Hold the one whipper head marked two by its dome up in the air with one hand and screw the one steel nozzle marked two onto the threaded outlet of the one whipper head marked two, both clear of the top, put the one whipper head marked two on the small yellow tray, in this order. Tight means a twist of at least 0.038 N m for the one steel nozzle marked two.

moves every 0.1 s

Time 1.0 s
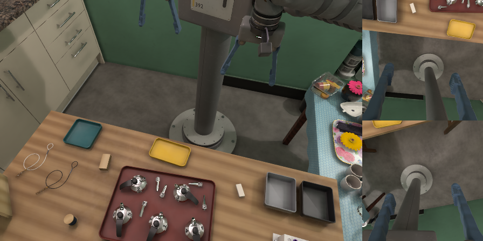C555 R482622438500600500405500532124e409575475 L549621374500600500405500532124e630578378

R500500500500500500460 L500500500500500500460
R499504492499507501460 L498504495499493500460
R496511480497518502460 L495511488497482501460
R494520463494533503500 L490521477495468501500
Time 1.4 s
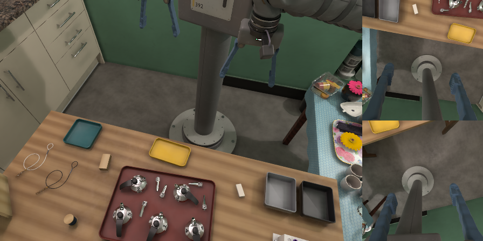C555 R481624435499600499409500542106e410576474 L548622372500600498402500522119e629579378

R491528448491545503461 L486529468493455502500
R490533439488554503500 L483535462492446504460
R488535434486559502500e512528471 L482537459491442506460
R488536432485560501500e513533470 L482538459491440508460
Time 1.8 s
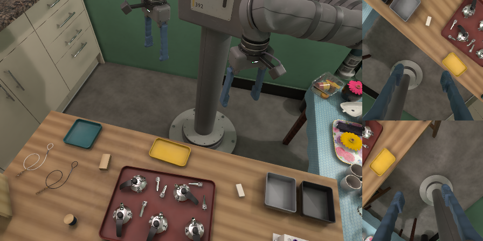C555 R478634416492599490448505585081e413581467 L543633360500599490406496465084e625584375

R488537432483561499500 L482538458491440509460
R488537431482560498500 L481538458491440510500
R488537431480560496500 L481538457491440512460
R488537431479559495500e518529476 L481538458491440514484
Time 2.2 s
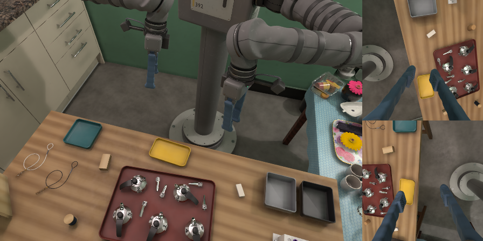C555 R475646394484597479511522597078e418593457 L538645347499598480449483416031e620593372

R489537431477559493500e519519478 L481539457490440515500
R489537432476558492500e521509478 L482538458490441517500
R489536431475557490500e523505478 L482538458491441518500
R488536431474556488500e525505478 L482538458491442520500e483527497
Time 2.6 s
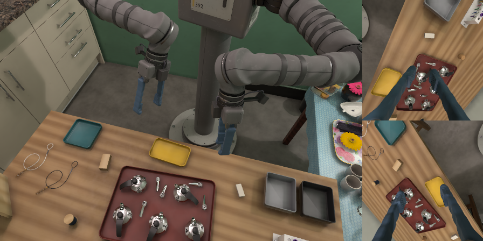C555 R471658372476592469568539562078e425597450 L532658333499595470515471406031e615604370

R488536431472555487500e528507477 L481538458491442521500e482520497
R488536432471554485500e531509476 L481538457491443522500e482512497
R488536432470553484500e535511475 L481538458491443524500e480512497
R488536432469552482500e539514475 L482538457491444526500e479510497
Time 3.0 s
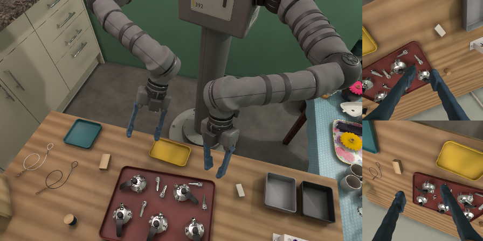C555 R468670350468586459594534500078e435600442 L526670320499592461574474438031e608610368

R488536432468550481500e544517475 L482538458491445527500e478511498
R489536437470545482500e545523477 L484539461492451525500e477511498
R489539445474537484500e545528480 L486542466493460522500e478515500
R491538459481526489500 L490540474495472516500e482515501
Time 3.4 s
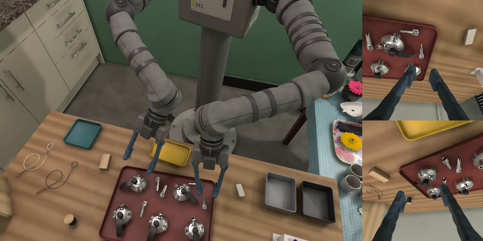C555 R464682330462579452585508448078e450606434 L521683307499588452599494487031e600613368

R492534473487515493500 L494535482496484510500e487511501
R495525485 L497525490e492506500
L499514495
hold
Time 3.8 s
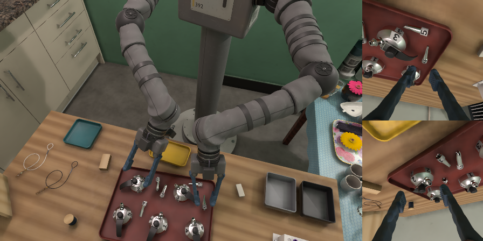C555 R463689325461577449580500440078e457614432 L520691304499587450600500497031e597616368

hold
hold
R500502500500500500494 L500501500500500500489
R501506499 L501506498
R501512498500501500500 L502511496500501500500
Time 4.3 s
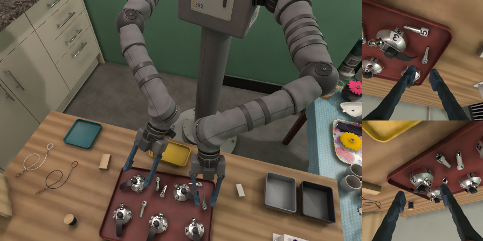C555 R463690325461577449580500440077e458615432 L520691304498586450600500497031e597616368

R500518496 L502517495
R498520495 L501520495
R497520495 L500520496
R497518496 L500518496
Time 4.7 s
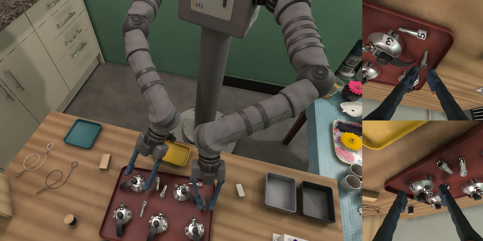C555 R462696323461577449579500439072e462620432 L521697302498587450600500496020e596620368

R498515497 L500514497
R498512498 L501512498
R499508498 L500508498
L500505499
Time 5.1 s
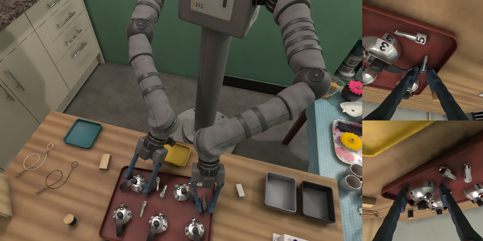C555 R462700323461577449579500439072e465623432 L521701301498587450600500496019e595622369

hold
L499502500
R499500500
R499500500500500500460 L500502500500500500481
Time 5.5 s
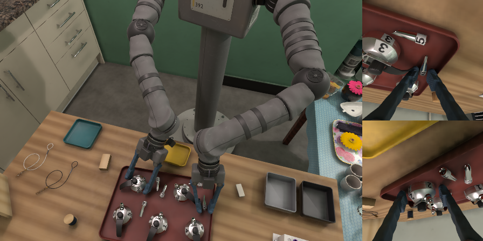C555 R462701322461577449579500439072e465623432 L521702301498586450600500496019e594622369

R499500500500500500460
R500500500500500500460
hold
R500500500500500500460
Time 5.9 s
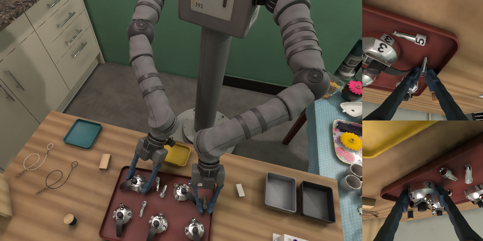C555 R462701322461577449579500439059e465623432 L521702301498586450600500496013e594623369

R500500500500500500490
R500500500500500500490
R500500500500500500490
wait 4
R500493500 L500494501
R499484502500502500500 L500487503
R496470508501506499500 L500474505
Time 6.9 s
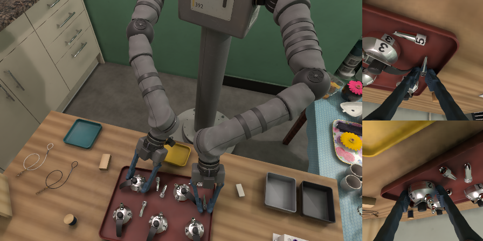C555 R461699323461576449579500439059e464622431 L521701301498586450600500496012e595622369

R493462517502512498500 L500463508500499501500
R488462529503520496500 L498454511502497504500
R484469541504528496500 L495450515504494510500
R480483551504535496500 L489452519507489520500
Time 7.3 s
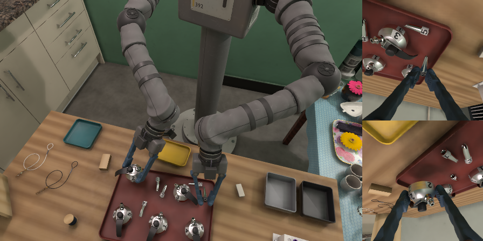C555 R458688330455579458567499426059e458613432 L520688305496587451600504498012e599616368

R477494557504541497500 L484456522510484529500
R476502561503544499500 L480461524515480536500
R475506562502545501500 L478463525518478539500
R476509561501543503500 L477463525522477539500
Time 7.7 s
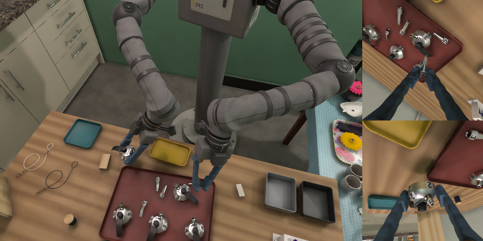C555 R451687348444581483528500404059e456609432 L514675312474587459591537521012e609616369

R478512556501540505500 L477463526524478539500
R482518546501533505500 L478463525527479537500e524515510
R487523536501526505500 L479464524528480535500
R492524525500517504500 L482469521526483529500
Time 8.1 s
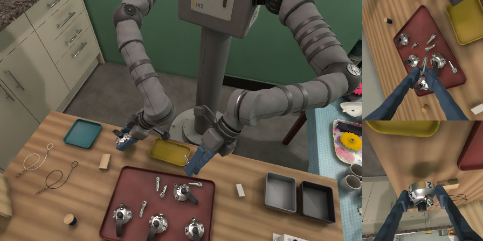C555 R444692364438578507489501401059e456611432 L507663320447580472561559553012e617621373

R494521516500511503500 L485475517522487523500
R497514509500506502500 L490484511515492514500
R499507504 L495492506
L498498502503499503500
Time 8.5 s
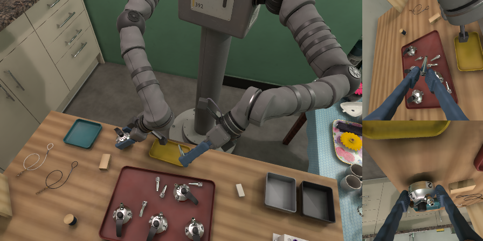C555 R442698368437577513480500402059e458616432 L503657324435573480542557570012e620625374

hold
L500500500
hold
R500502500
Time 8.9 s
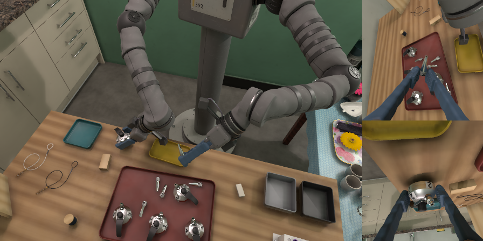C555 R443698368437576513479500402059e458616432 L503656324433572480541557571012e620625374

R500506500
R500509500
R500509500
R500506499
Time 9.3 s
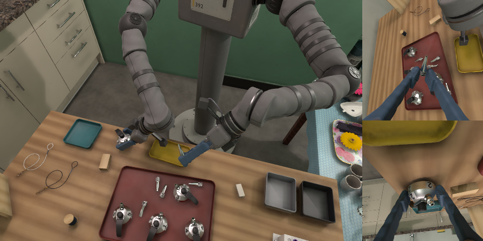C555 R442701368437576514479500402059e459618432 L503656324433572480541557571012e620625374

R500504499
R500503500500500500512
hold
hold
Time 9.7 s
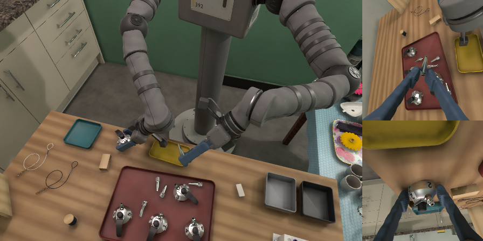C555 R442702368437576514479500402070e460619432 L503656324433572480541557571012e620625374

hold
R500500500
hold
R500500500499502497500
R501500500498505492500
R500500500496509485500
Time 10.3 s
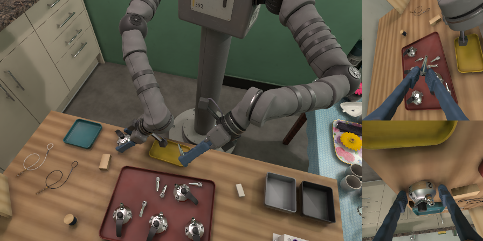C555 R443702368439578514477500403071e459618432 L503656324433572480541557571012e620625374

R501500500494513480500
R501501500491516476500
R502502500489518474500
R502502500487519472500
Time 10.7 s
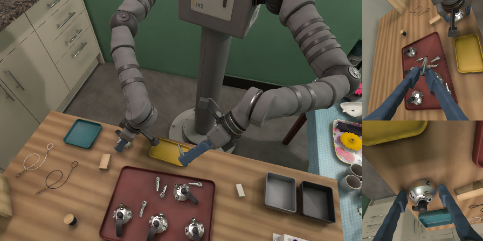C555 R443702368462591515462500407071e449618436 L503656324433572480541557571012e620625374

R503503499484520471500
R503502498482521471500
R503501498481521472500
R502500498480520474500
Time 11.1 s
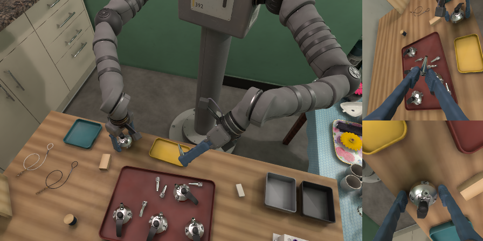C555 R444703368495600503442499418071e433622446 L503656324433572480541557571012e620625374

R501499498480519476500
R501499498481517480500
R501499498483514483500
R501499498487511488460
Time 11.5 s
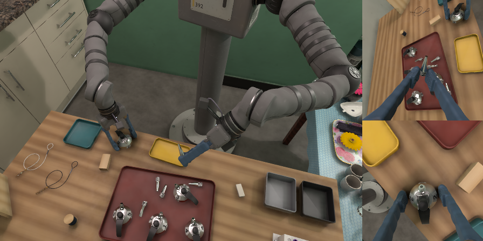C555 R445703367517597482427500431071e421631461 L503656324433572480541557571012e620625374

R500500499492507492460
R500500500496503496460
R500500500498501499460
R500500500499500500490
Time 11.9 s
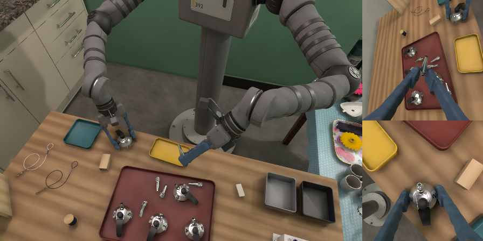C555 R445703367522594474423500436059e418635466 L503656324433572480541557571012e620625374

R500500500500500500490
R500500500500500500490
hold
hold
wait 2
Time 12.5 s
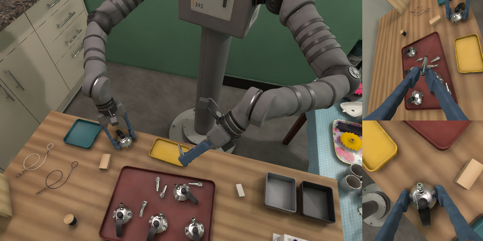C555 R445703367522594474423500436059e418635466 L503656324433572480541557571012e620625374

R500492500 L494498511507497505500
R500482500 L487497524515494511500
R501466500 L478494540525491518500
R504454499499500499500 L472492549532490522500
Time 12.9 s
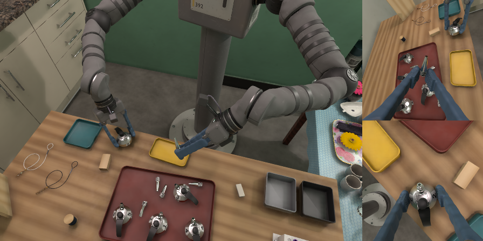C555 R445697367521594473423499436059e417633467 L499655332426566487529549582012e620628376

R515449496496500496500 L468491556537490524500
R529452491491500492500 L467491557540491523500
R547461486485501488500 L469494553538492520500
R560470482481502485500 L472499545533495517500
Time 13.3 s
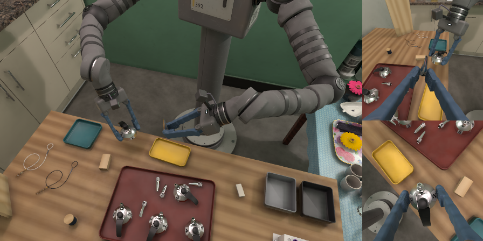C555 R455682364529589464423499436059e415630468 L488653350412548503511515598012e620640380

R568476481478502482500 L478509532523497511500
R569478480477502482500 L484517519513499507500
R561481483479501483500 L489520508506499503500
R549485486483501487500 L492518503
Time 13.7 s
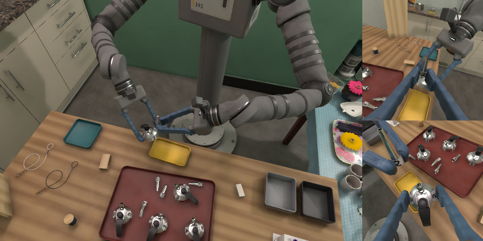C555 R476675358543571445421500438059e419643471 L483658356408539508509500600012e617649384

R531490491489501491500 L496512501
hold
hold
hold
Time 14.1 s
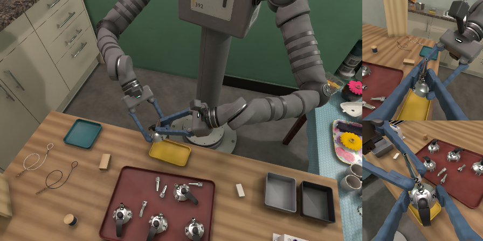C555 R481674357547564439421500439059e422648473 L482660356408539508508500600012e616651385

hold
L500500500
L500501500499500497500
L499502500498500493500
L499503500498500489500
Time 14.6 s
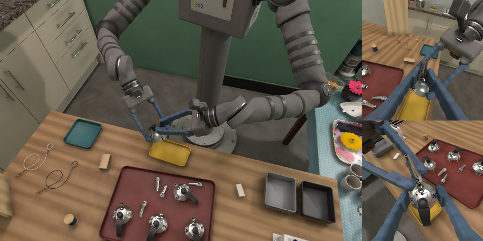C555 R482674357547564439421500439059e422649473 L482660356410543507508501600012e616650384

L500503500497500486500
L501503500498500487500
L501504500
L500505500
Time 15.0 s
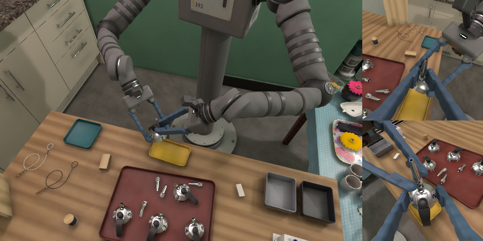C555 R481674357547564439421500439059e422649473 L482661356416554506508501600012e613644380

L500505500
L500505500
L500504500
L500504500
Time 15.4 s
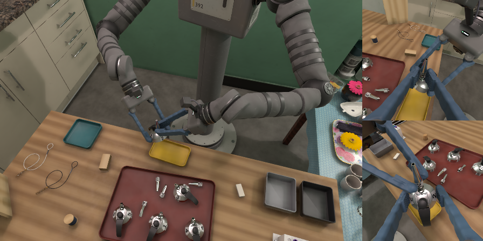C555 R481674357547564439421500439059e422649473 L482663356416554507509501600012e613644380

L500503500
L500503500
L500503500
R500500500500498500500
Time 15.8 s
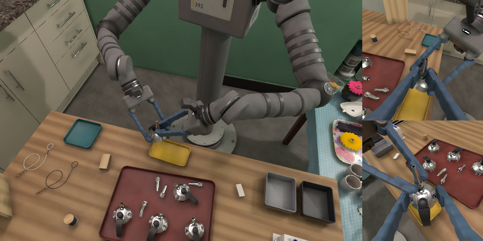C555 R481674357547564440421500439059e422649473 L482664356416554507509501600012e613645380

R500500500500494500500
R500499500500489500500
R500499500500483501500
R500499500500478501500
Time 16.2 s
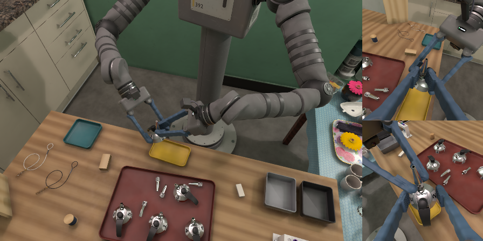C555 R481674357554565446430500429059e422647471 L482664356416554506508501600012e613645381

R500499500500475501500 L500499500
R500499500499475500500
R500499500499475501500
R500499500499475501500
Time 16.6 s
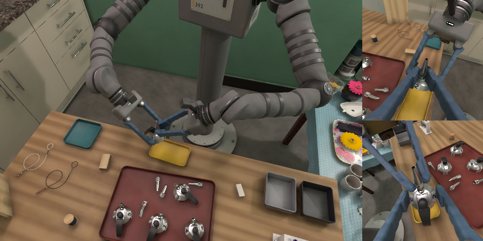C555 R481674357567564463452500412059e424641464 L482664356416555506508501600012e613645381

R500500500499474501500
R500500500500475501500
R499500500500476501500
R499499500499481501500 L500498500
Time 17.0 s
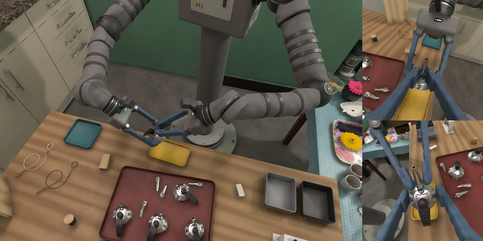C555 R481674356574564481476500403059e430632452 L482664356416555506508501600012e613645381

R499499500499488501500 L500497500
L500496500
hold
L501498499500500500500
hold
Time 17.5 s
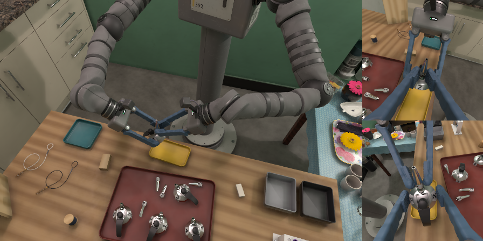C555 R481673356575565488486499401059e434628447 L482663356417555507509501600012e613645380

hold
L500498500500500500513
hold
hold
L501500500500500500500
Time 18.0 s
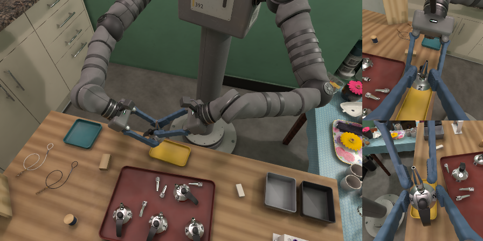C555 R481674357575565488486499401059e434628448 L482663356416555506509502600026e613644380

L500501501499500494500
L500502501498500484500
R500499500500502500500 L499500501497500473500
R500499500500505500500 L499499500497499467500
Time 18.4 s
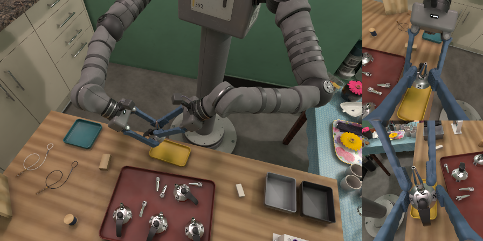C555 R481674356575565488485499401059e434628448 L481663357427568506509502600026e609639376

R500500500500510500500 L500498499496499464500
R500500500500516499500 L501498499496499463500
R500500501500522499500 L501498499496499463500
R500499501500527499500 L501498500496499463500
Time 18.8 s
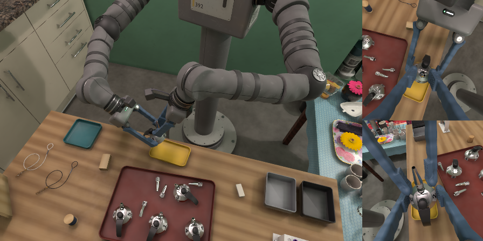C555 R481674356572565475468499405059e428633454 L481663356459591502509501600026e591622369

R500498501500529499500e480531540 L501498500498492463500
R500498501500529499500 L501498500500479463500
R500498501500525499500 L501498500501467469500
R500499500499519499500 L500499501501459480500
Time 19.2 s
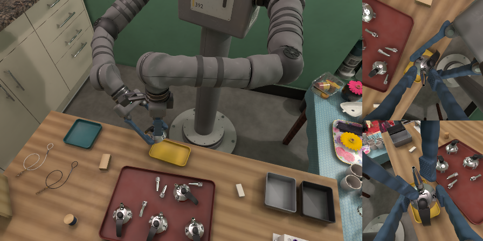C555 R481674357561565454441499420059e422642466 L482662356496600499486500599026e569605369

R501499500499512499500 L500499500500464491500
R501499500 L500500500499477497500
L500500500
L500500501500497500500
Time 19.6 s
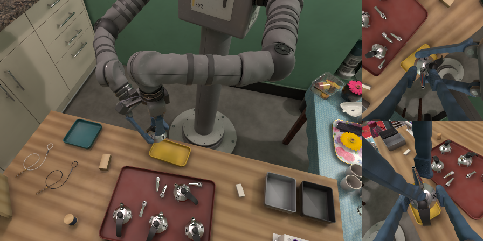C555 R481674357558564449435499424059e422645469 L482662356501600498461502592026e563604370

hold
hold
L500501500499494500475
L500502501499490499500
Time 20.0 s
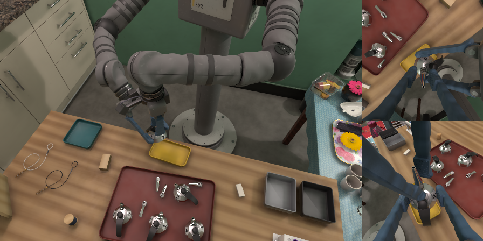C555 R481674357558564449435499424059e422645469 L482662356501600498458502591026e563604370

L500502501499490499500
hold
L500501500
hold
hold
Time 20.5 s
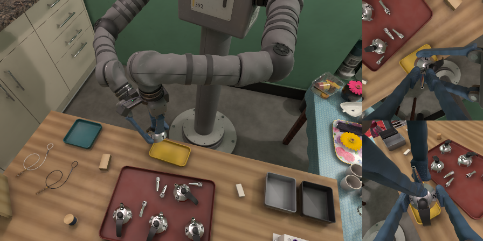C555 R481674357558564450435499424059e422645469 L482663357502600498452503588012e563604371

hold
hold
L500500500500525499500
L500500500501550499500
R500499500500498500500 L500500500501571498500
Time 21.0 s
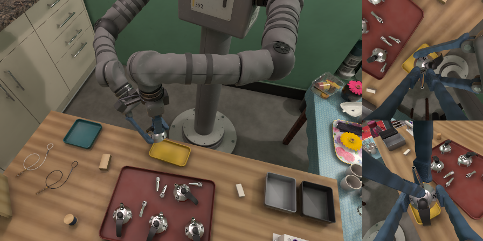C555 R481674357558564449435499424059e422645469 L482663357502600497471503596012e563603370

R500499500500497500500 L500501500501577498500
R500499500500495500500 L500501500501579498500
R500499500500494500500 L500500500502580498500
R500498500500493501500 L501500500502581498500
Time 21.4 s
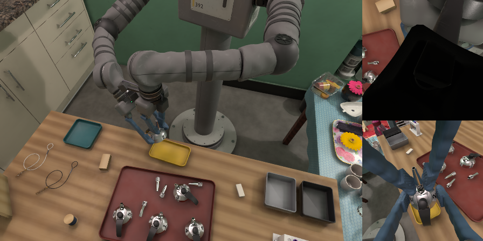C555 R481674357561564453439499421059e422644468 L482663357502600497563501578012e563598370

R500499500500491501500 L500501500502581497500
R500499500500490501500 L500501500501580498500
R499499500500490500500 L500501500501580498500
R499499500500489500500 L500500500502580498500
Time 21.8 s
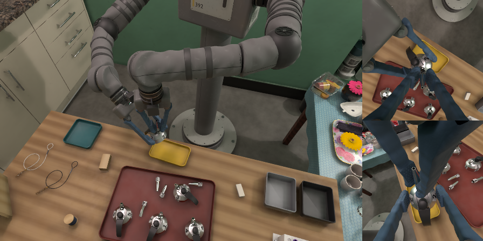C555 R481674357565564460448499415059e423642465 L482663357502600497600498500012e563593371

R500499500500489500500 L501500500502581498500
R500499500500488501500 L500500500502581497500
R499499500500488501500 L500500500502581498500
R499499500500488501500 L500501500502580498500
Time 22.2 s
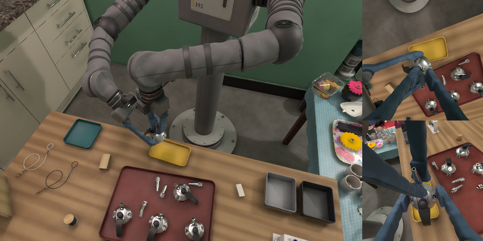C555 R481674357569565468460499409059e425638460 L482663357502600497562497421012e562589371

R499499500499488500500 L500500500502580498500
R500499500499488501500 L500501500502580498500
R500499500500489500500 L500500500501581498500
R500499500500490501500 L500500500502581498500
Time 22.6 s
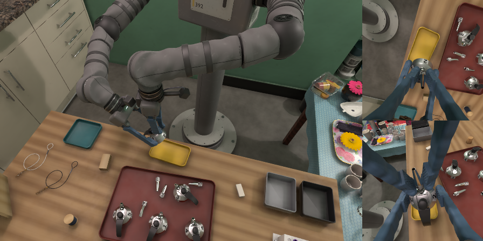C555 R481674357573565476471498404059e428634455 L482663357502600497489498401012e562586372

R500499500500491500500 L500501500502581498500
R500499500500491501500 L500501500502581498500
R500499500500492500500 L500501500502581498500
R500499500500493500500 L501500500502580498500
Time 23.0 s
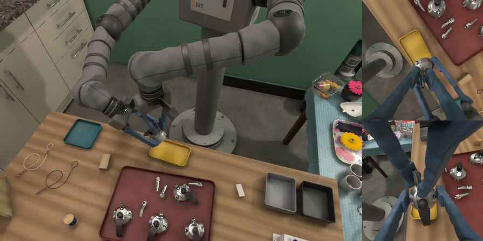C555 R481674357575565485481498402059e431631451 L482663357502600497410501457012e561583373

R500499500500495500500 L500501500502580498500
L500500500501580498500
R499499500500498500500 L500500500501577498500
L500500500501556498500
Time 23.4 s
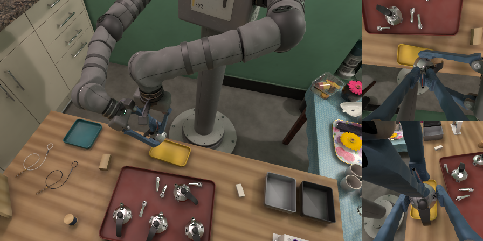C555 R481674357575565487485498401059e433629448 L482663357502600497409503541012e561581373

R499499500500499500500 L500501500501532499500
L500501500500512499500
hold
hold
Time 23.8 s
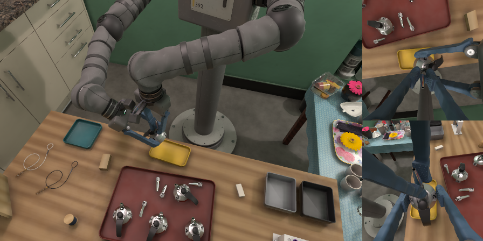C555 R481674357575565488486498401059e434629448 L482663357502600497418503557012e561581374

hold
L501501500500500500510
L501501500500500500509
hold
hold
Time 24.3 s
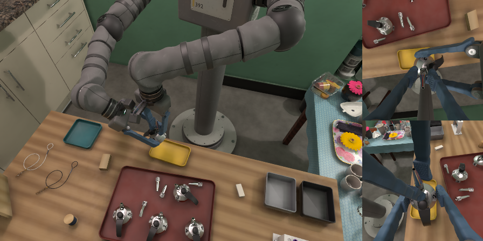C555 R481674356575565488486498401059e434629448 L482664357502600497418503557022e561581374

hold
hold
L500499500500487500500
L500499500499463501500e501505498
R500500500500502500500 L500499500499440502500
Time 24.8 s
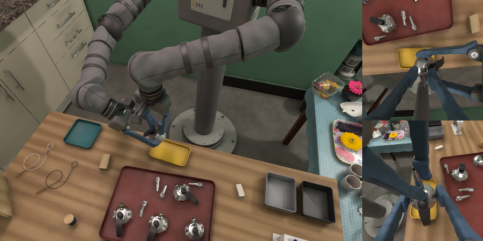C555 R481674357575565488486498401059e434629448 L482663357502600497411503546021e561581373

R500500500500503500500 L500500500498426502500
R500500500500504500500 L500500500498421502500
R500499500500505500500 L499500500498420502500
R500499500500507500500 L500500500498420502500
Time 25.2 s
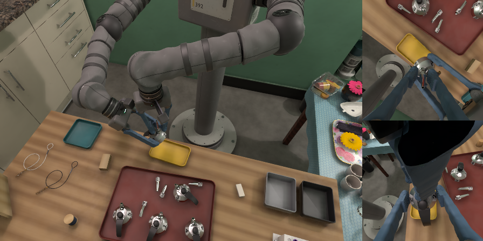C555 R481674356575565485482498402059e432630450 L482663357502600497406501465021e561583373

R500499500500508500500 L500500500498419502500
R500500501500509499500 L500500500498419503500
R499500501500510499500 L500500500498419503500
R500500501500511499500 L500500500498420503500
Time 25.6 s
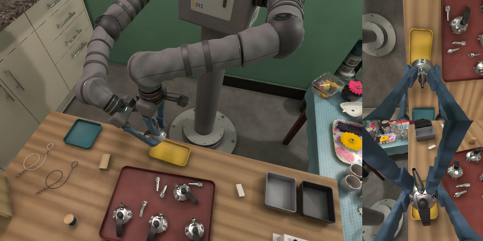C555 R481674357573565478473498404059e428633454 L482663356502600497469498405021e562585372

R500499500500511500500 L500500501498420502500
R500499500500512499500 L500500501498420502500
R499499500500512499500 L500500500498419502500e501513498
R500500501501512499500 L500500500498419502500
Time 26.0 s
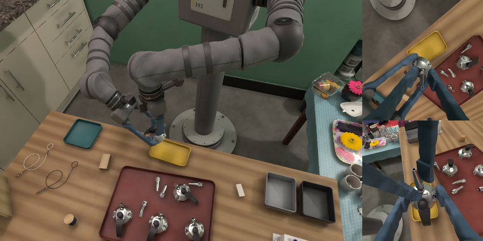C555 R481674357570565469460498408059e425637460 L482663357502600497554496416021e562588372

R500499501500512500500 L500500500498419502500
R500500501500512500500 L500500500498419502500
R500499500500511500500 L500500500498420502500
R500499500500511499500 L500500500498420503500
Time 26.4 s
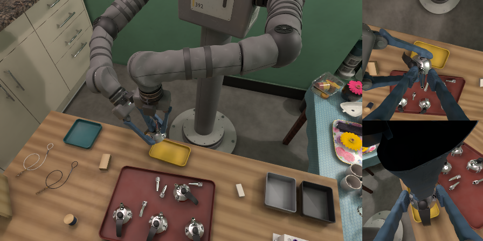C555 R481674357565565460448499414059e423640464 L482663357502600497599497490021e562592371

R501499500500510499500 L500500500498420502500
R500499500500509499500 L500500500498419502500
R500499501500508500500 L500500500498419502500
R500499500500507500500 L500501500498419502500
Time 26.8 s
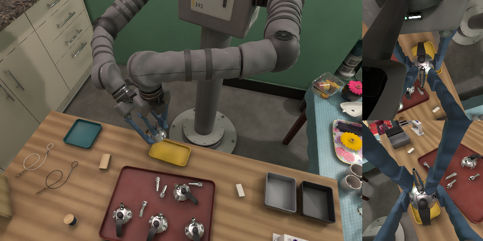C555 R481674357561564453440499420059e421643467 L482663357502600497570500571021e563596371

R501499500500506500500 L500501500498420502500
R500499500500505500500 L500500500499420503500
L500500500498420503500
L500500500499433502479
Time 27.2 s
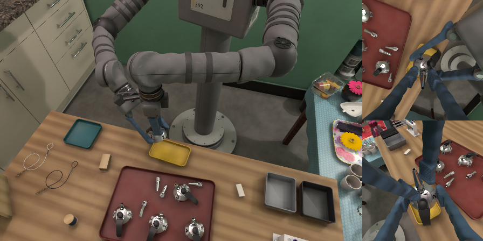C555 R481674357558564450435499424059e421644469 L482663356502600497488503599021e563601370

L500500500499457501500
L500500500
R500500500
hold
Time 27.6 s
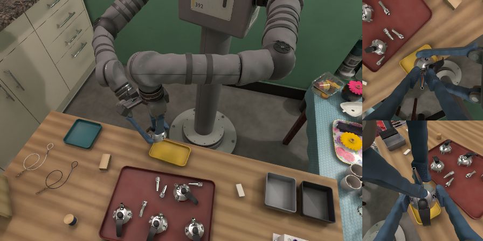C555 R481674357558564450435499424059e421644469 L482663357502600497453503588013e563603370

hold
hold
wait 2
L500500500501524499500
L500500500501549498500
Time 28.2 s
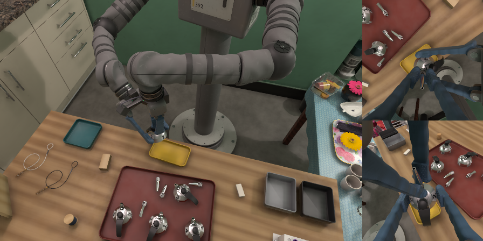C555 R481674357558564450435499424059e421644469 L482664357502600497463503593012e563603370

R500500500500498500500 L500500500502570498500
R500499500500497500500 L500499500502577498500e500488500
R500499500500495500500 L500499500502579498500
R500499500500494500500 L500499500502580498500
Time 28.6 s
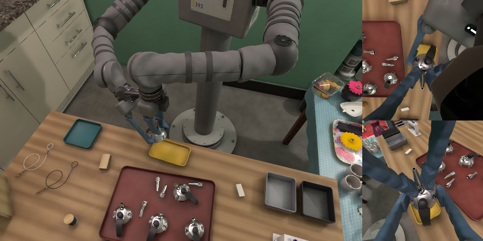C555 R481674357560564452437500422059e421643468 L482664357502600498544501590012e563599370

R500500500500493500500 L500500500501580498500
R500500500500492501500 L500500500501581498500
R500500500500490501500 L500500500501581498500
R500500500500489501500 L500500500502581498500
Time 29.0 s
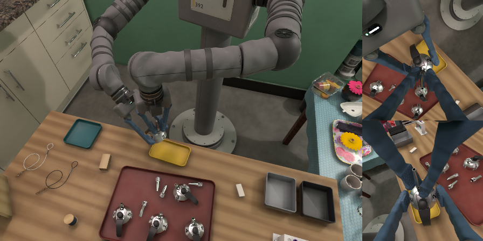C555 R481674357564564458445499416059e422641466 L482664357502600497598499521012e563594371

R500500500500489501500 L500500500502580497500
R499500500500489501500 L500499500502580498500
R500499500500489501500 L500499500502580498500
R500499500500488501500 L500499500502581498500
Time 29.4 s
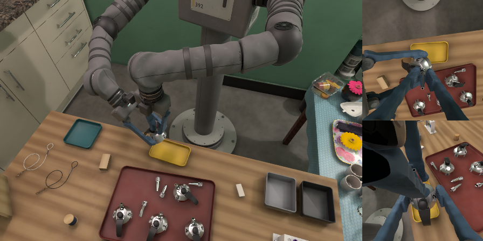C555 R481674357568565466456499410059e424638462 L482664357502600498578497438012e562590371

R500500500500488501500 L500500500502581498500
R500500500500488500500 L500500500501581498500
R500500500500488500500 L500500500501581498500
R500500500500489500500 L500500500502580498500
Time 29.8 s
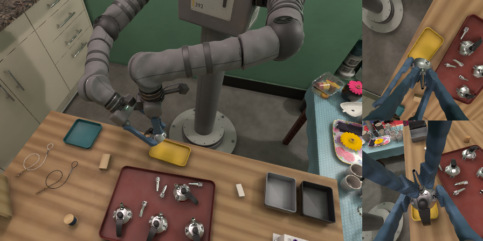C555 R481674357572565475469499405059e427635457 L482664357502600497499497400012e562587372

R499499500500490501500 L500499500502580498500
R499499500500490501500 L501499500502580497500
R500499500500491501500 L501499500502581498500
R500499499500492500500 L501499499502581498500
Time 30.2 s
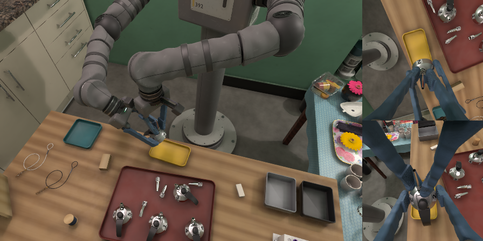C555 R481674357574565483479498402059e430631452 L482664357502600497422500438012e561584373

R500500500500494500500 L500500500502581498500
R499500500500495500500 L500500500502581498500
L500500500501580498500
R499499500500498501500 L500500500501576498500
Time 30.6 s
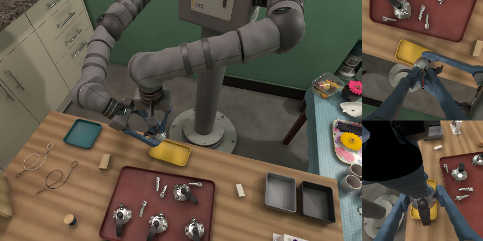C555 R481674357575565487485498401059e433629449 L482664357502600498401502511012e561582373

R500500500 L501500500501556498500
R499500500500499500500
hold
hold
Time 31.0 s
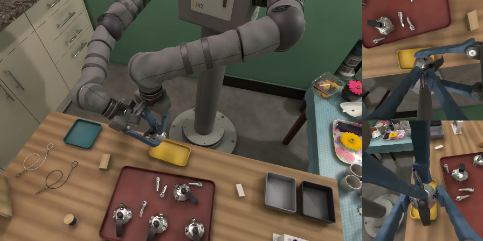C555 R481674357575565488486498401059e433628448 L482664357502600498418503557012e561581373

hold
hold
L500500500500500500510
L500499500500500500509
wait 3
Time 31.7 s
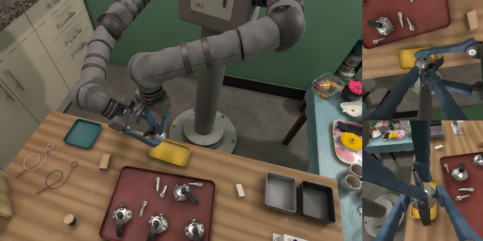C555 R481674357575565488486498401059e433628448 L482664356502600498418503557021e561581373

R501499500
L500501500499487500500
L500501500499463501500
R500499500500501500500 L500501500499440501500e502507498
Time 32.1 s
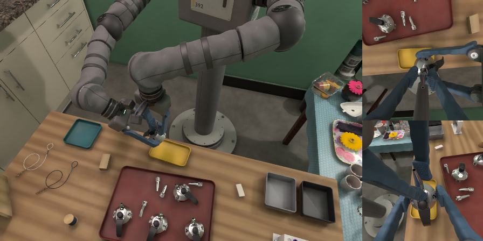C555 R481674357575565488486498401059e433628448 L482664356502600497415503552021e561581374

R500499500500503500500 L500500500499426502500e502509497
R500499500500505500500 L500500500498421502500
R500500500500506500500 L500500500498420502500
R500500500500507499500 L500500501498420502500
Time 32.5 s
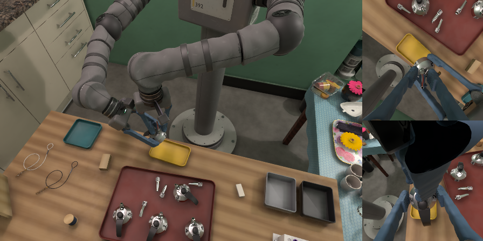C555 R481674356574565485483498402059e431630450 L482664356502600497403502476021e561584373

R500500500500508499500 L500500500498419502500
R499499500500509499500 L500500500498419502500
R499499501500510500500 L500499500498419503500
R500499501500510500500 L500500500498420503500
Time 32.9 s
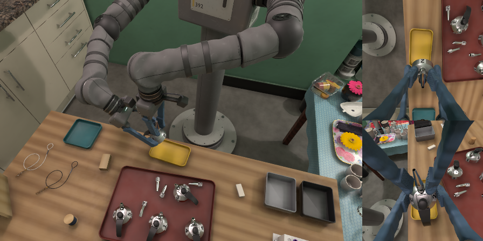C555 R481674356573565478472498404059e428633454 L482664356502600497469498405021e561586372

R500499501500511499500 L501500500498420502500
R501500501500511499500 L500500500498420502500
R499500500500512499500 L500500500498419502500
R500499500500512499500 L500500500498419502500e502513498
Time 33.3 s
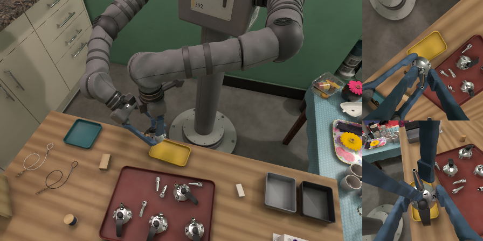C555 R481674357570565469461499408059e425637459 L482664356502600497554497416021e562588372

R500499500500512500500 L500500501498419502500
R500499501500512500500 L500500500498419502500
R500500501500512500500 L500500500498419502500
R500499501500511499500 L500501500498420502500
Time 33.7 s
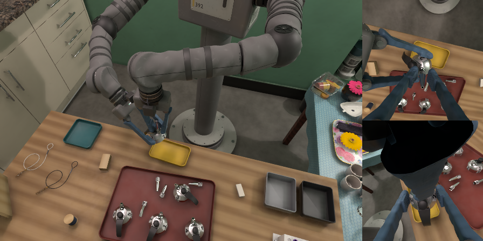C555 R481674357565565460448498414059e422640464 L482664357502600497599497490021e563592371

R500499500500510499500 L500500500498420502500
R500499500500509499500 L500500500498420502500
R501499500500508499500 L500500500498419502500
R501500500500507500500 L500500500498419503500
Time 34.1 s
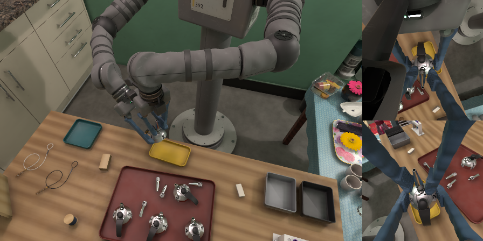C555 R481674357561564453440499420059e421642468 L482664357502600497570500571021e563596371

R500500500500506500500 L500500500498419502500
R500499500500505500500 L500500500498420502500
L500500500499420502500
L500500500499433502479
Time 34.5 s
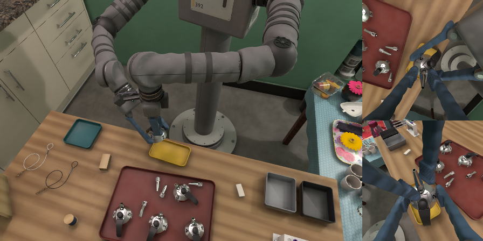C555 R481674357558564450435499424059e420643469 L482664357502600497488503599021e563600370

L500500500499457501500
hold
hold
hold
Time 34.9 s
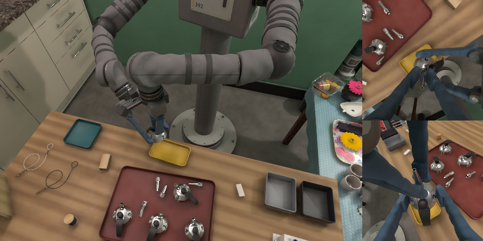C555 R481674357558564449435499424059e420643469 L482664357502600497453503588013e563602371

hold
hold
hold
L500500500501524500500
L500500500501549499500
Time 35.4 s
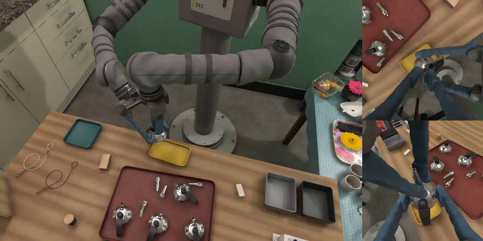C555 R481674357558564449435499424059e420643469 L482664357502600497462503593012e563602371

R500500500500498500500 L500500500502570498500
R500499500500497500500 L500500500501577498500
R499499500500495500500 L500500500502579498500
R500499501500494501500 L501500500502580498500e501489500
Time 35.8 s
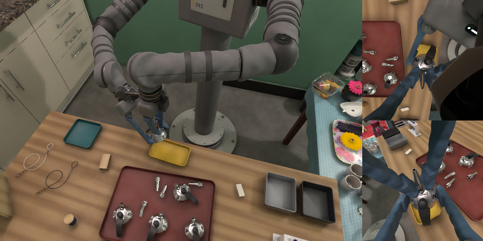C555 R481674357560564452437500422059e421642468 L482664357502600497544501590012e563598371

R500499500500493501500 L501500500502581498500
R500500500500492501500 L500500500501581498500
R500500500500490500500 L500500500501581498500
R499500500500489500500 L500500500502580498500
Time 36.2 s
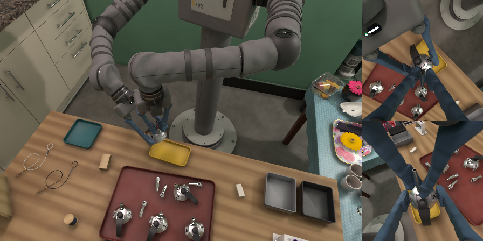C555 R481674357564564457445499416059e422641466 L482664357502600497598499521012e563594371

R499499500500489501500 L500500499502580498500
R500499500500489501500 L500500499502580498500
R500500500500489501500 L500500500501581498500
R500499500500488501500 L500500500501581498500
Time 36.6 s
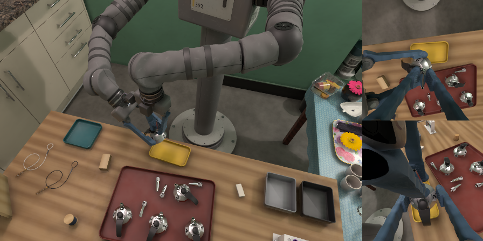C555 R481674357568565466456499410059e423638462 L482664357502600497578497437012e563590371

R500500500500488501500 L500500500501581498500
R500499500500488501500 L500500500502581498500
R500499500500488500500 L500500500502580497500
R500499500500489500500 L500500500502580497500
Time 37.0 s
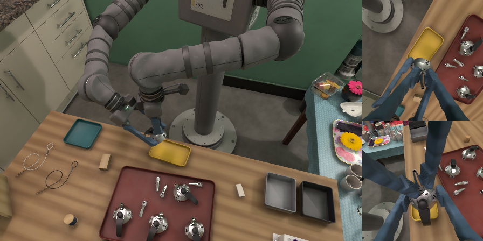C555 R481674357572565475469498405059e426634456 L482664357502600497500497400012e562587372

R499499500500490500500 L500500500502580498500
R500499500500491501500 L500500500502581498500
R500499500500491501500 L500500500502581498500
R500499500500492501500 L500500500501581498500
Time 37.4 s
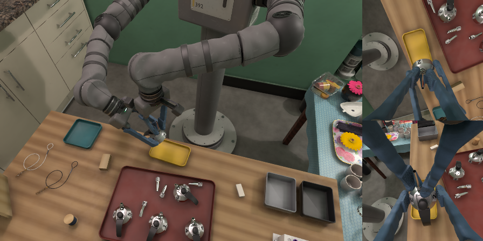C555 R481674357574565483479498402059e430631452 L482664357502600497422500438012e561584373

R500499500500493500500 L500500500502581498500
R500499500500495500500 L500500500502581498500
R500499500500496500500 L501500500502580498500
L500500500501576498500
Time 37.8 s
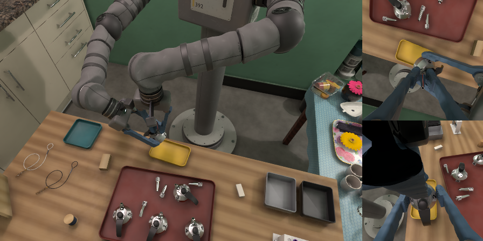C555 R481674357575565487485498401059e432628449 L482664357502600498402502522012e561582373

L500500500501556498500
R499500500
R499500500
hold
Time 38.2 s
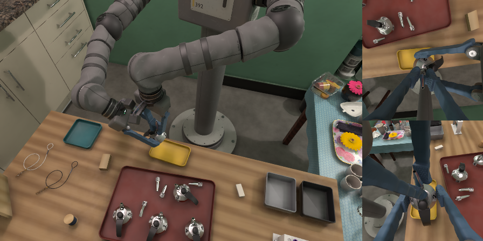C555 R481674357575565488486498401059e433628448 L482664357502600497418503557012e560581374

L501500500500501500500
hold
hold
L501500500500500500510
L500500500500500500509
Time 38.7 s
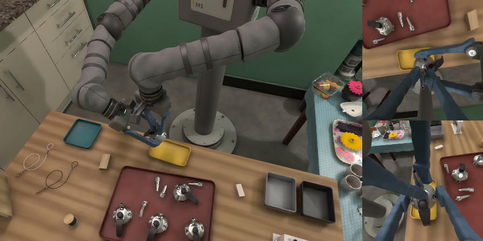C555 R481674357575565488486498401059e433628448 L482664357502600497418503557012e561581374

hold
hold
hold
hold
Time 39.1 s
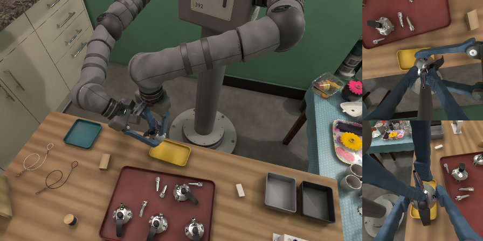C555 R481674357575565488485498401059e433628448 L482664356502600497418503557022e561581373

L500500500500486500500
L500500500499463501500
R500499500500501500500 L500500500499440501500e502507498
R500499500500503500500 L500500500498426502500
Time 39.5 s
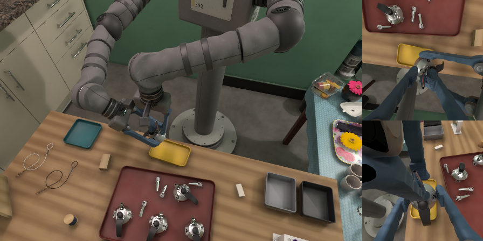C555 R481674357575565487485498401059e433628448 L482664356502600497402503520022e561582373

R500499500500504500500 L500500500498421502500
R500500500500506499500 L500500500498420502500
R500500500500507499500 L500500501498420502500
R500500501500508499500 L500500500498420502500
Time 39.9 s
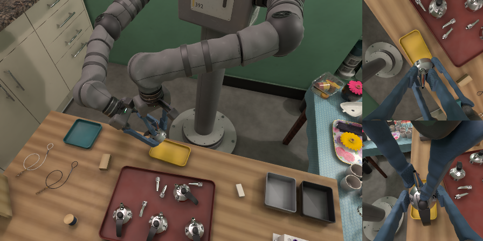C555 R481674356574565483479498402059e431630451 L482664357503600497423500436022e561584373

R499500501500509500500 L500500500498419502500
R499499500500510500500 L500500500498419503500
R500500500500510500500 L500500500498419503500
R500499500500511499500 L501500500498420503500
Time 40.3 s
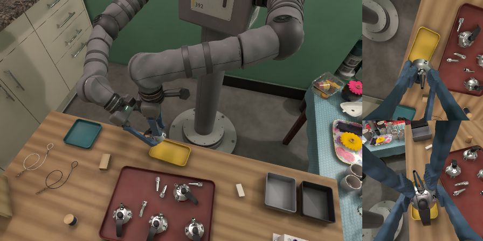C555 R481674356572565475468498405059e427633455 L482664356502600497502497400022e562586372

R500499501500511499500 L500500500498420502500
R500499501500512499500 L500500500498419502500
R500500500500512499500 L499500500498419502500e501512498
R500500500500512499500 L500500501498419502500
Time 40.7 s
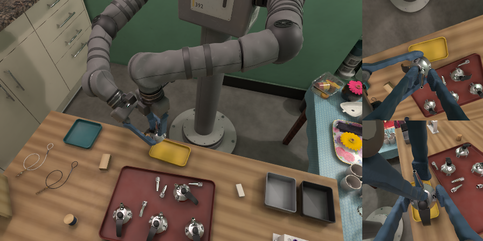C555 R481674357568565466456499410059e424637461 L482664356502600497579497439022e562589371

R500499500500512499500 L500500500498420502500
R500499500500512500500 L500500500498420502500
R501499501500511500500 L500500500498419502500
R501499500500510500500 L500500500498419502500
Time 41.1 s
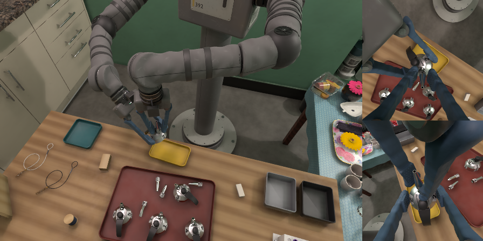C555 R481674357563564457445499417059e421639465 L482664357502600497597498523022e562593371

R500499501500509499500 L501500500499419502500
R500499501500508499500 L500501500498420502500
R500499500500507500500 L500500500498420502500
R500499500500506500500 L500500500498420502500
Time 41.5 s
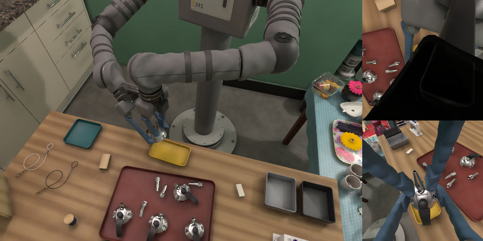C555 R481673357560564452437499422059e420641468 L482664357502600497543501590022e563597371

R500500500500505500500 L500500500498419503500
L500500500498419503500e501519499
R500500500500502500500 L500501500499433502479
L500500500499457501500
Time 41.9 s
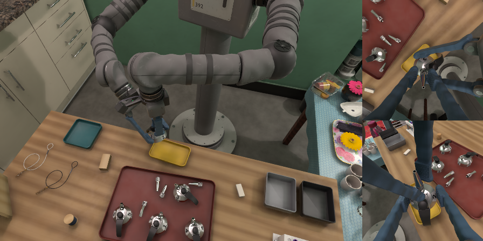C555 R481674357558564449434499424059e420642469 L482664356502600497462503592022e563602370

L500500500
hold
hold
hold
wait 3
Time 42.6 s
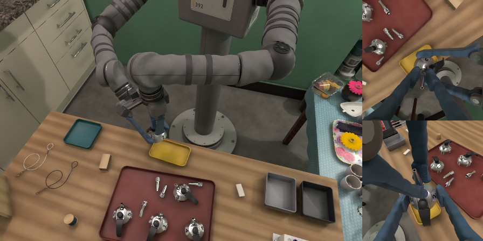C555 R481674357558564449434499425059e420642469 L482664357502600497452504588012e563603370

L500500500501525499500
R500499500500499500500 L500500500501549499500
R500499500500498500500 L500500500502570498500
R500499500500496500500 L500500500502577498500
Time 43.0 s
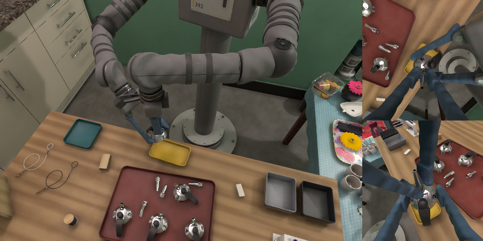C555 R481674357558564450435500424059e420642469 L482664357502600497502503600012e563601370

R500499500500495501500 L500500500502579498500
R500499500500494501500 L500500500502580498500
R500499500500493501500 L501500500502581498500
R500500500500492501500 L500500500501581498500
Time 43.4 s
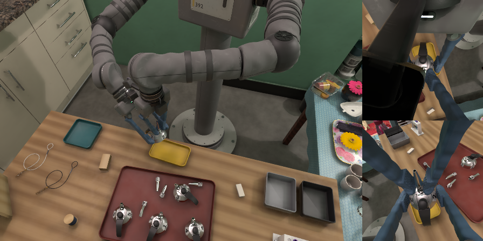C555 R481674357561564454441499420059e420641467 L482664357502600498579500562012e563596371

R499500500500491500500 L500500500501581498500
R499500500500490500500 L500500500501580498500
R499500500500489500500 L500500500502580497500
R500500500500488501500 L500500499502580497500
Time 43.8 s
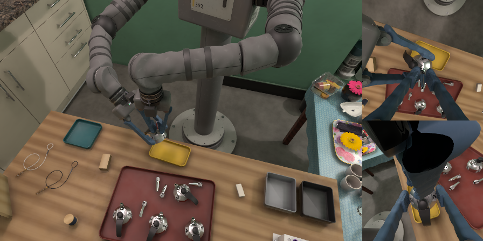C555 R481674357566564462450499413059e422639464 L482665357502600497597497477012e563591371

R500499500500488501500 L500500500502581498500
R500499500500488501500 L501500500502581498500
R500499500500488501500 L501500500502581498500
R499499500500488501500 L500499500501580498500
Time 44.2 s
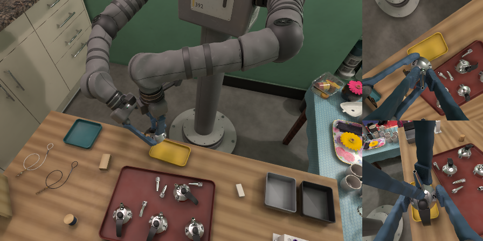C555 R481674357570565471463499407059e424635459 L482665357502600498543497410012e562588372

R499500500500488501500 L500500500502580498500
R499499500500489500500 L500500500502581498500
R500499500500490500500 L500500500502581498500
R500499500500491500500 L500500500502581498500
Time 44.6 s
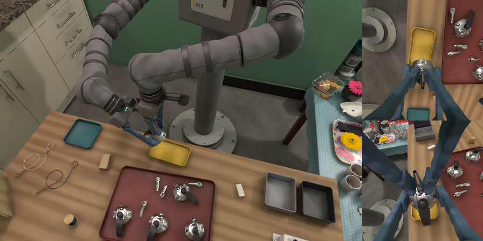C555 R481674357573565480474498403059e428632454 L482665357502600497456499410012e561585372

R500499500500491501500 L501500500501580498500
R500499500500492501500 L500500500501580498500
R500499500500493500500 L500500500501581498500
R500499500500495500500 L500500500502581497500
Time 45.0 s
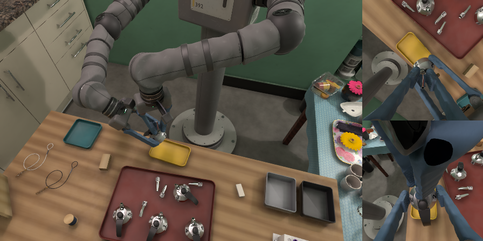C555 R481674357575565486483498401059e431628450 L482665357502600497403501477013e561583373

R500499500500496500500 L500500500502581497500
L500500500502577497500
R499500500500498500500 L500499500501556498500
R499500500 L500500500501532499500
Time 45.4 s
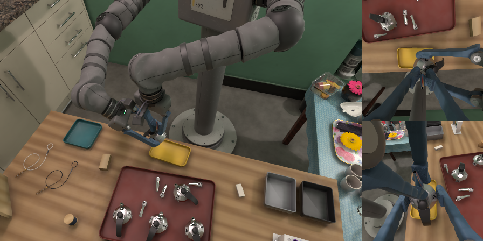C555 R481673356575565488485498401059e433627448 L482665356502600497412503547013e560581374

hold
hold
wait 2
L501499500500500500515
hold
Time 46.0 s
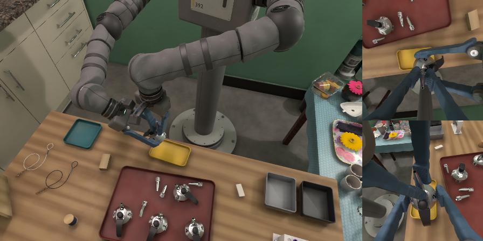C555 R481674356575565488486498401059e433627448 L482665357502600498418503557012e560581374

hold
hold
hold
hold
L499494501
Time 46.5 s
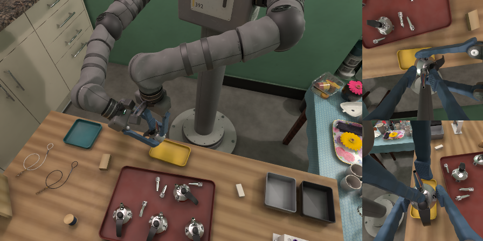C555 R481674357575565488486498401059e433627448 L482664356502600498418503557028e560581374

L499484501
L501471500
L504461498500499500500
L515460491500497500500
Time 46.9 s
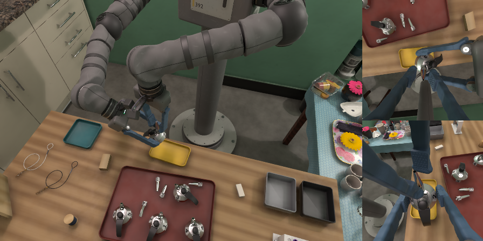C555 R481674357575565488486498401059e433627448 L482657356502600497418503557028e561577374

L531468482500494500500
L548479472500491500500
L561488464500488500500
R501500500495496502500 L568493460500487500500
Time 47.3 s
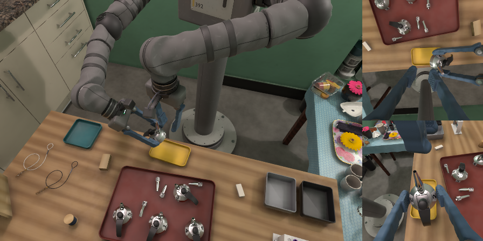C555 R481674356575565488486498401059e433627448 L495649349502600497413503549028e573572373

R502502500487489507500 L571495458500486500500
R503504500477479512500 L572496457500486500500
R503505499469470518500 L572497457500486500500
R503506499464464521500 L566497461500487500500
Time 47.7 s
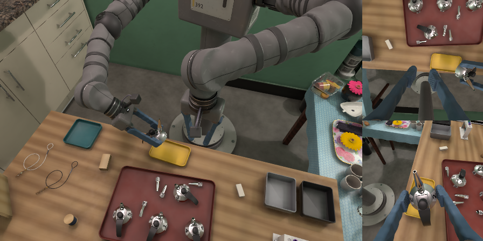C555 R482675356570570487505477403059e432626448 L518647336501600498407502535028e592571371

R504506499462459524500 L556498468500489499500
R504506499463457524500 L539498477499492499500
R504506499464454525500 L522499487
R505507499467453525500
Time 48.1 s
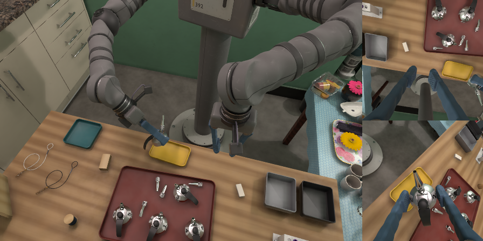C555 R483677356556581485555450433059e431623448 L533647327502600498403502526028e602572372

R505506500469451525500
R505506500472450526500 L501500500500500500500
R504506499474448526500
R504506499477447526500
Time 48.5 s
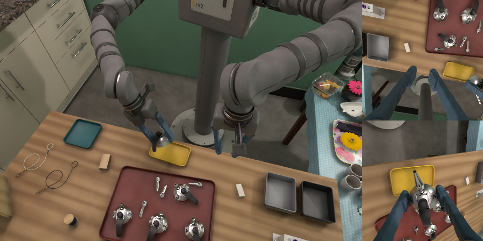C555 R485679356541590483590458492059e432618446 L533647327502600497403503525028e603572372

R504506499479447526500
R504506500482446526500
R504506500484445527500
R504505500487444527500
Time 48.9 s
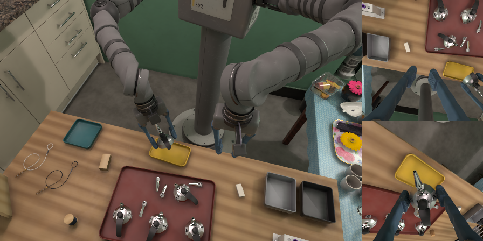C555 R486681356524595482584489553059e435611443 L533647327502600497403503525028e603572372

R504505499490444527500
R504505499493444527500
R504505499495443527500
R504505500498443527500
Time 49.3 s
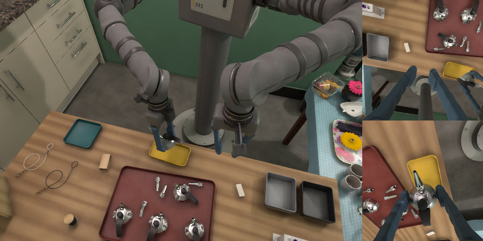C555 R488683355506598481536516592059e441604438 L533647327502600497403503525028e603572372

R504505500501443527500
R504505500503443527500e531484485
R504506499506444527500
R504510500507450524500
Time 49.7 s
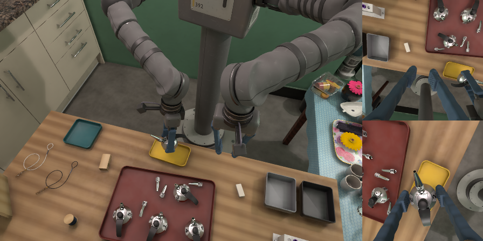C555 R489685355491598481477517596059e450598434 L533647327502600497403503525028e603572372

R503517499507460520500
R502524500505473514500
R501527500503485508500
R501523500
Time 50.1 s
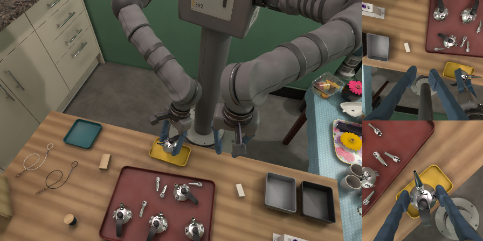C555 R490692355477595480435500576059e459599431 L533647327502600497403503525028e603572372

hold
R501506500500499500500
hold
hold
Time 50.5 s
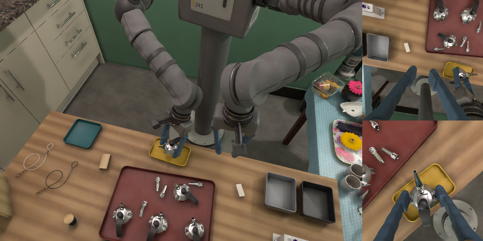C555 R490696355477595480434499575059e459601430 L533647327502600497403503525028e603572372

hold
R499506501501501498500
R497512502502501496500
R497515502
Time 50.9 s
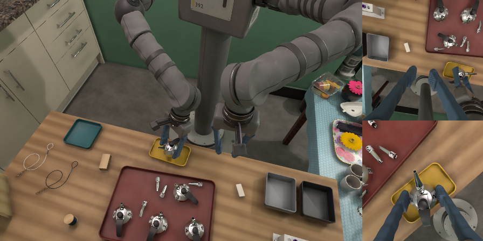C555 R489698356479596482434500575059e459603430 L533647327502600497403503525028e603572372

R498513501501501497500
R500509500
R500507500
hold
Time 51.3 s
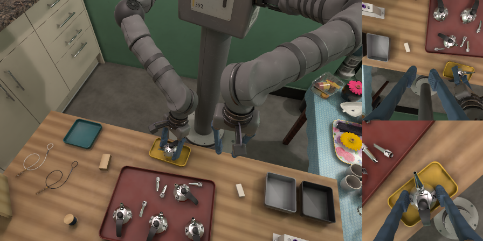C555 R489701356481597483435501576059e459606431 L533647327502600497403503525028e603572372

R500503500500500500510
hold
hold
hold
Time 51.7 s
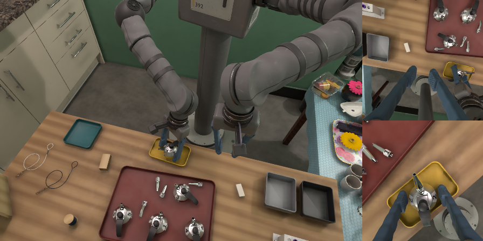C555 R489702356481597483435500576069e459606431 L533647327502600497403503525028e603572372

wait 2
R500494500
R500487500500500500516
R502476502
R504466504
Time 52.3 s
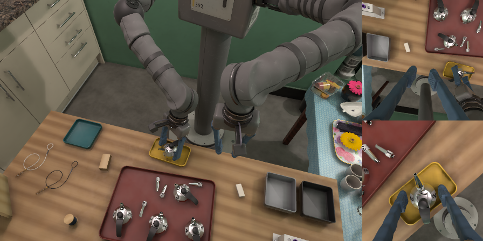C555 R489699356481597482435501576069e458604431 L533647327502600497403503525028e603572372

R507455506
R508447507
R509444507
R509447507
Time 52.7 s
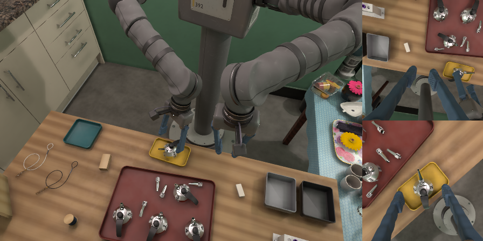C555 R492683358481596482435501576085e456593432 L533647327502600497403503525028e603572372

R507456506
R505467505
R503480503
hold
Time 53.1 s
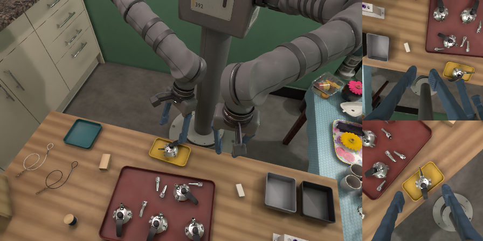C555 R493671359481596482435501576085e456584433 L533647327502600497403503525028e603572372

hold
hold
hold
hold
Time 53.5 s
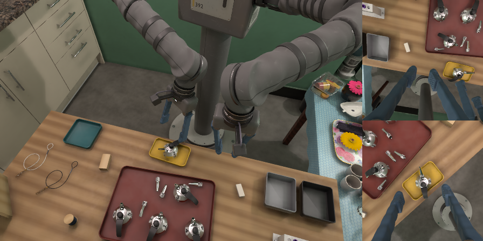C555 R494670360481597483435501576085e456584433 L533647327502600497403503525028e603572372

hold
hold
hold
hold
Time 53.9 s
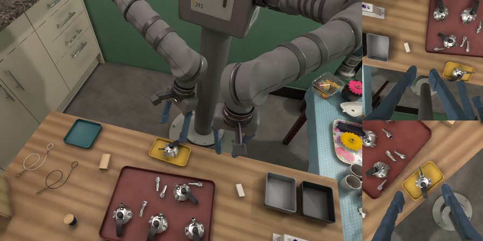C555 R494670360481597483435501576085e456584433 L533647327502600497403503525028e603572372

done
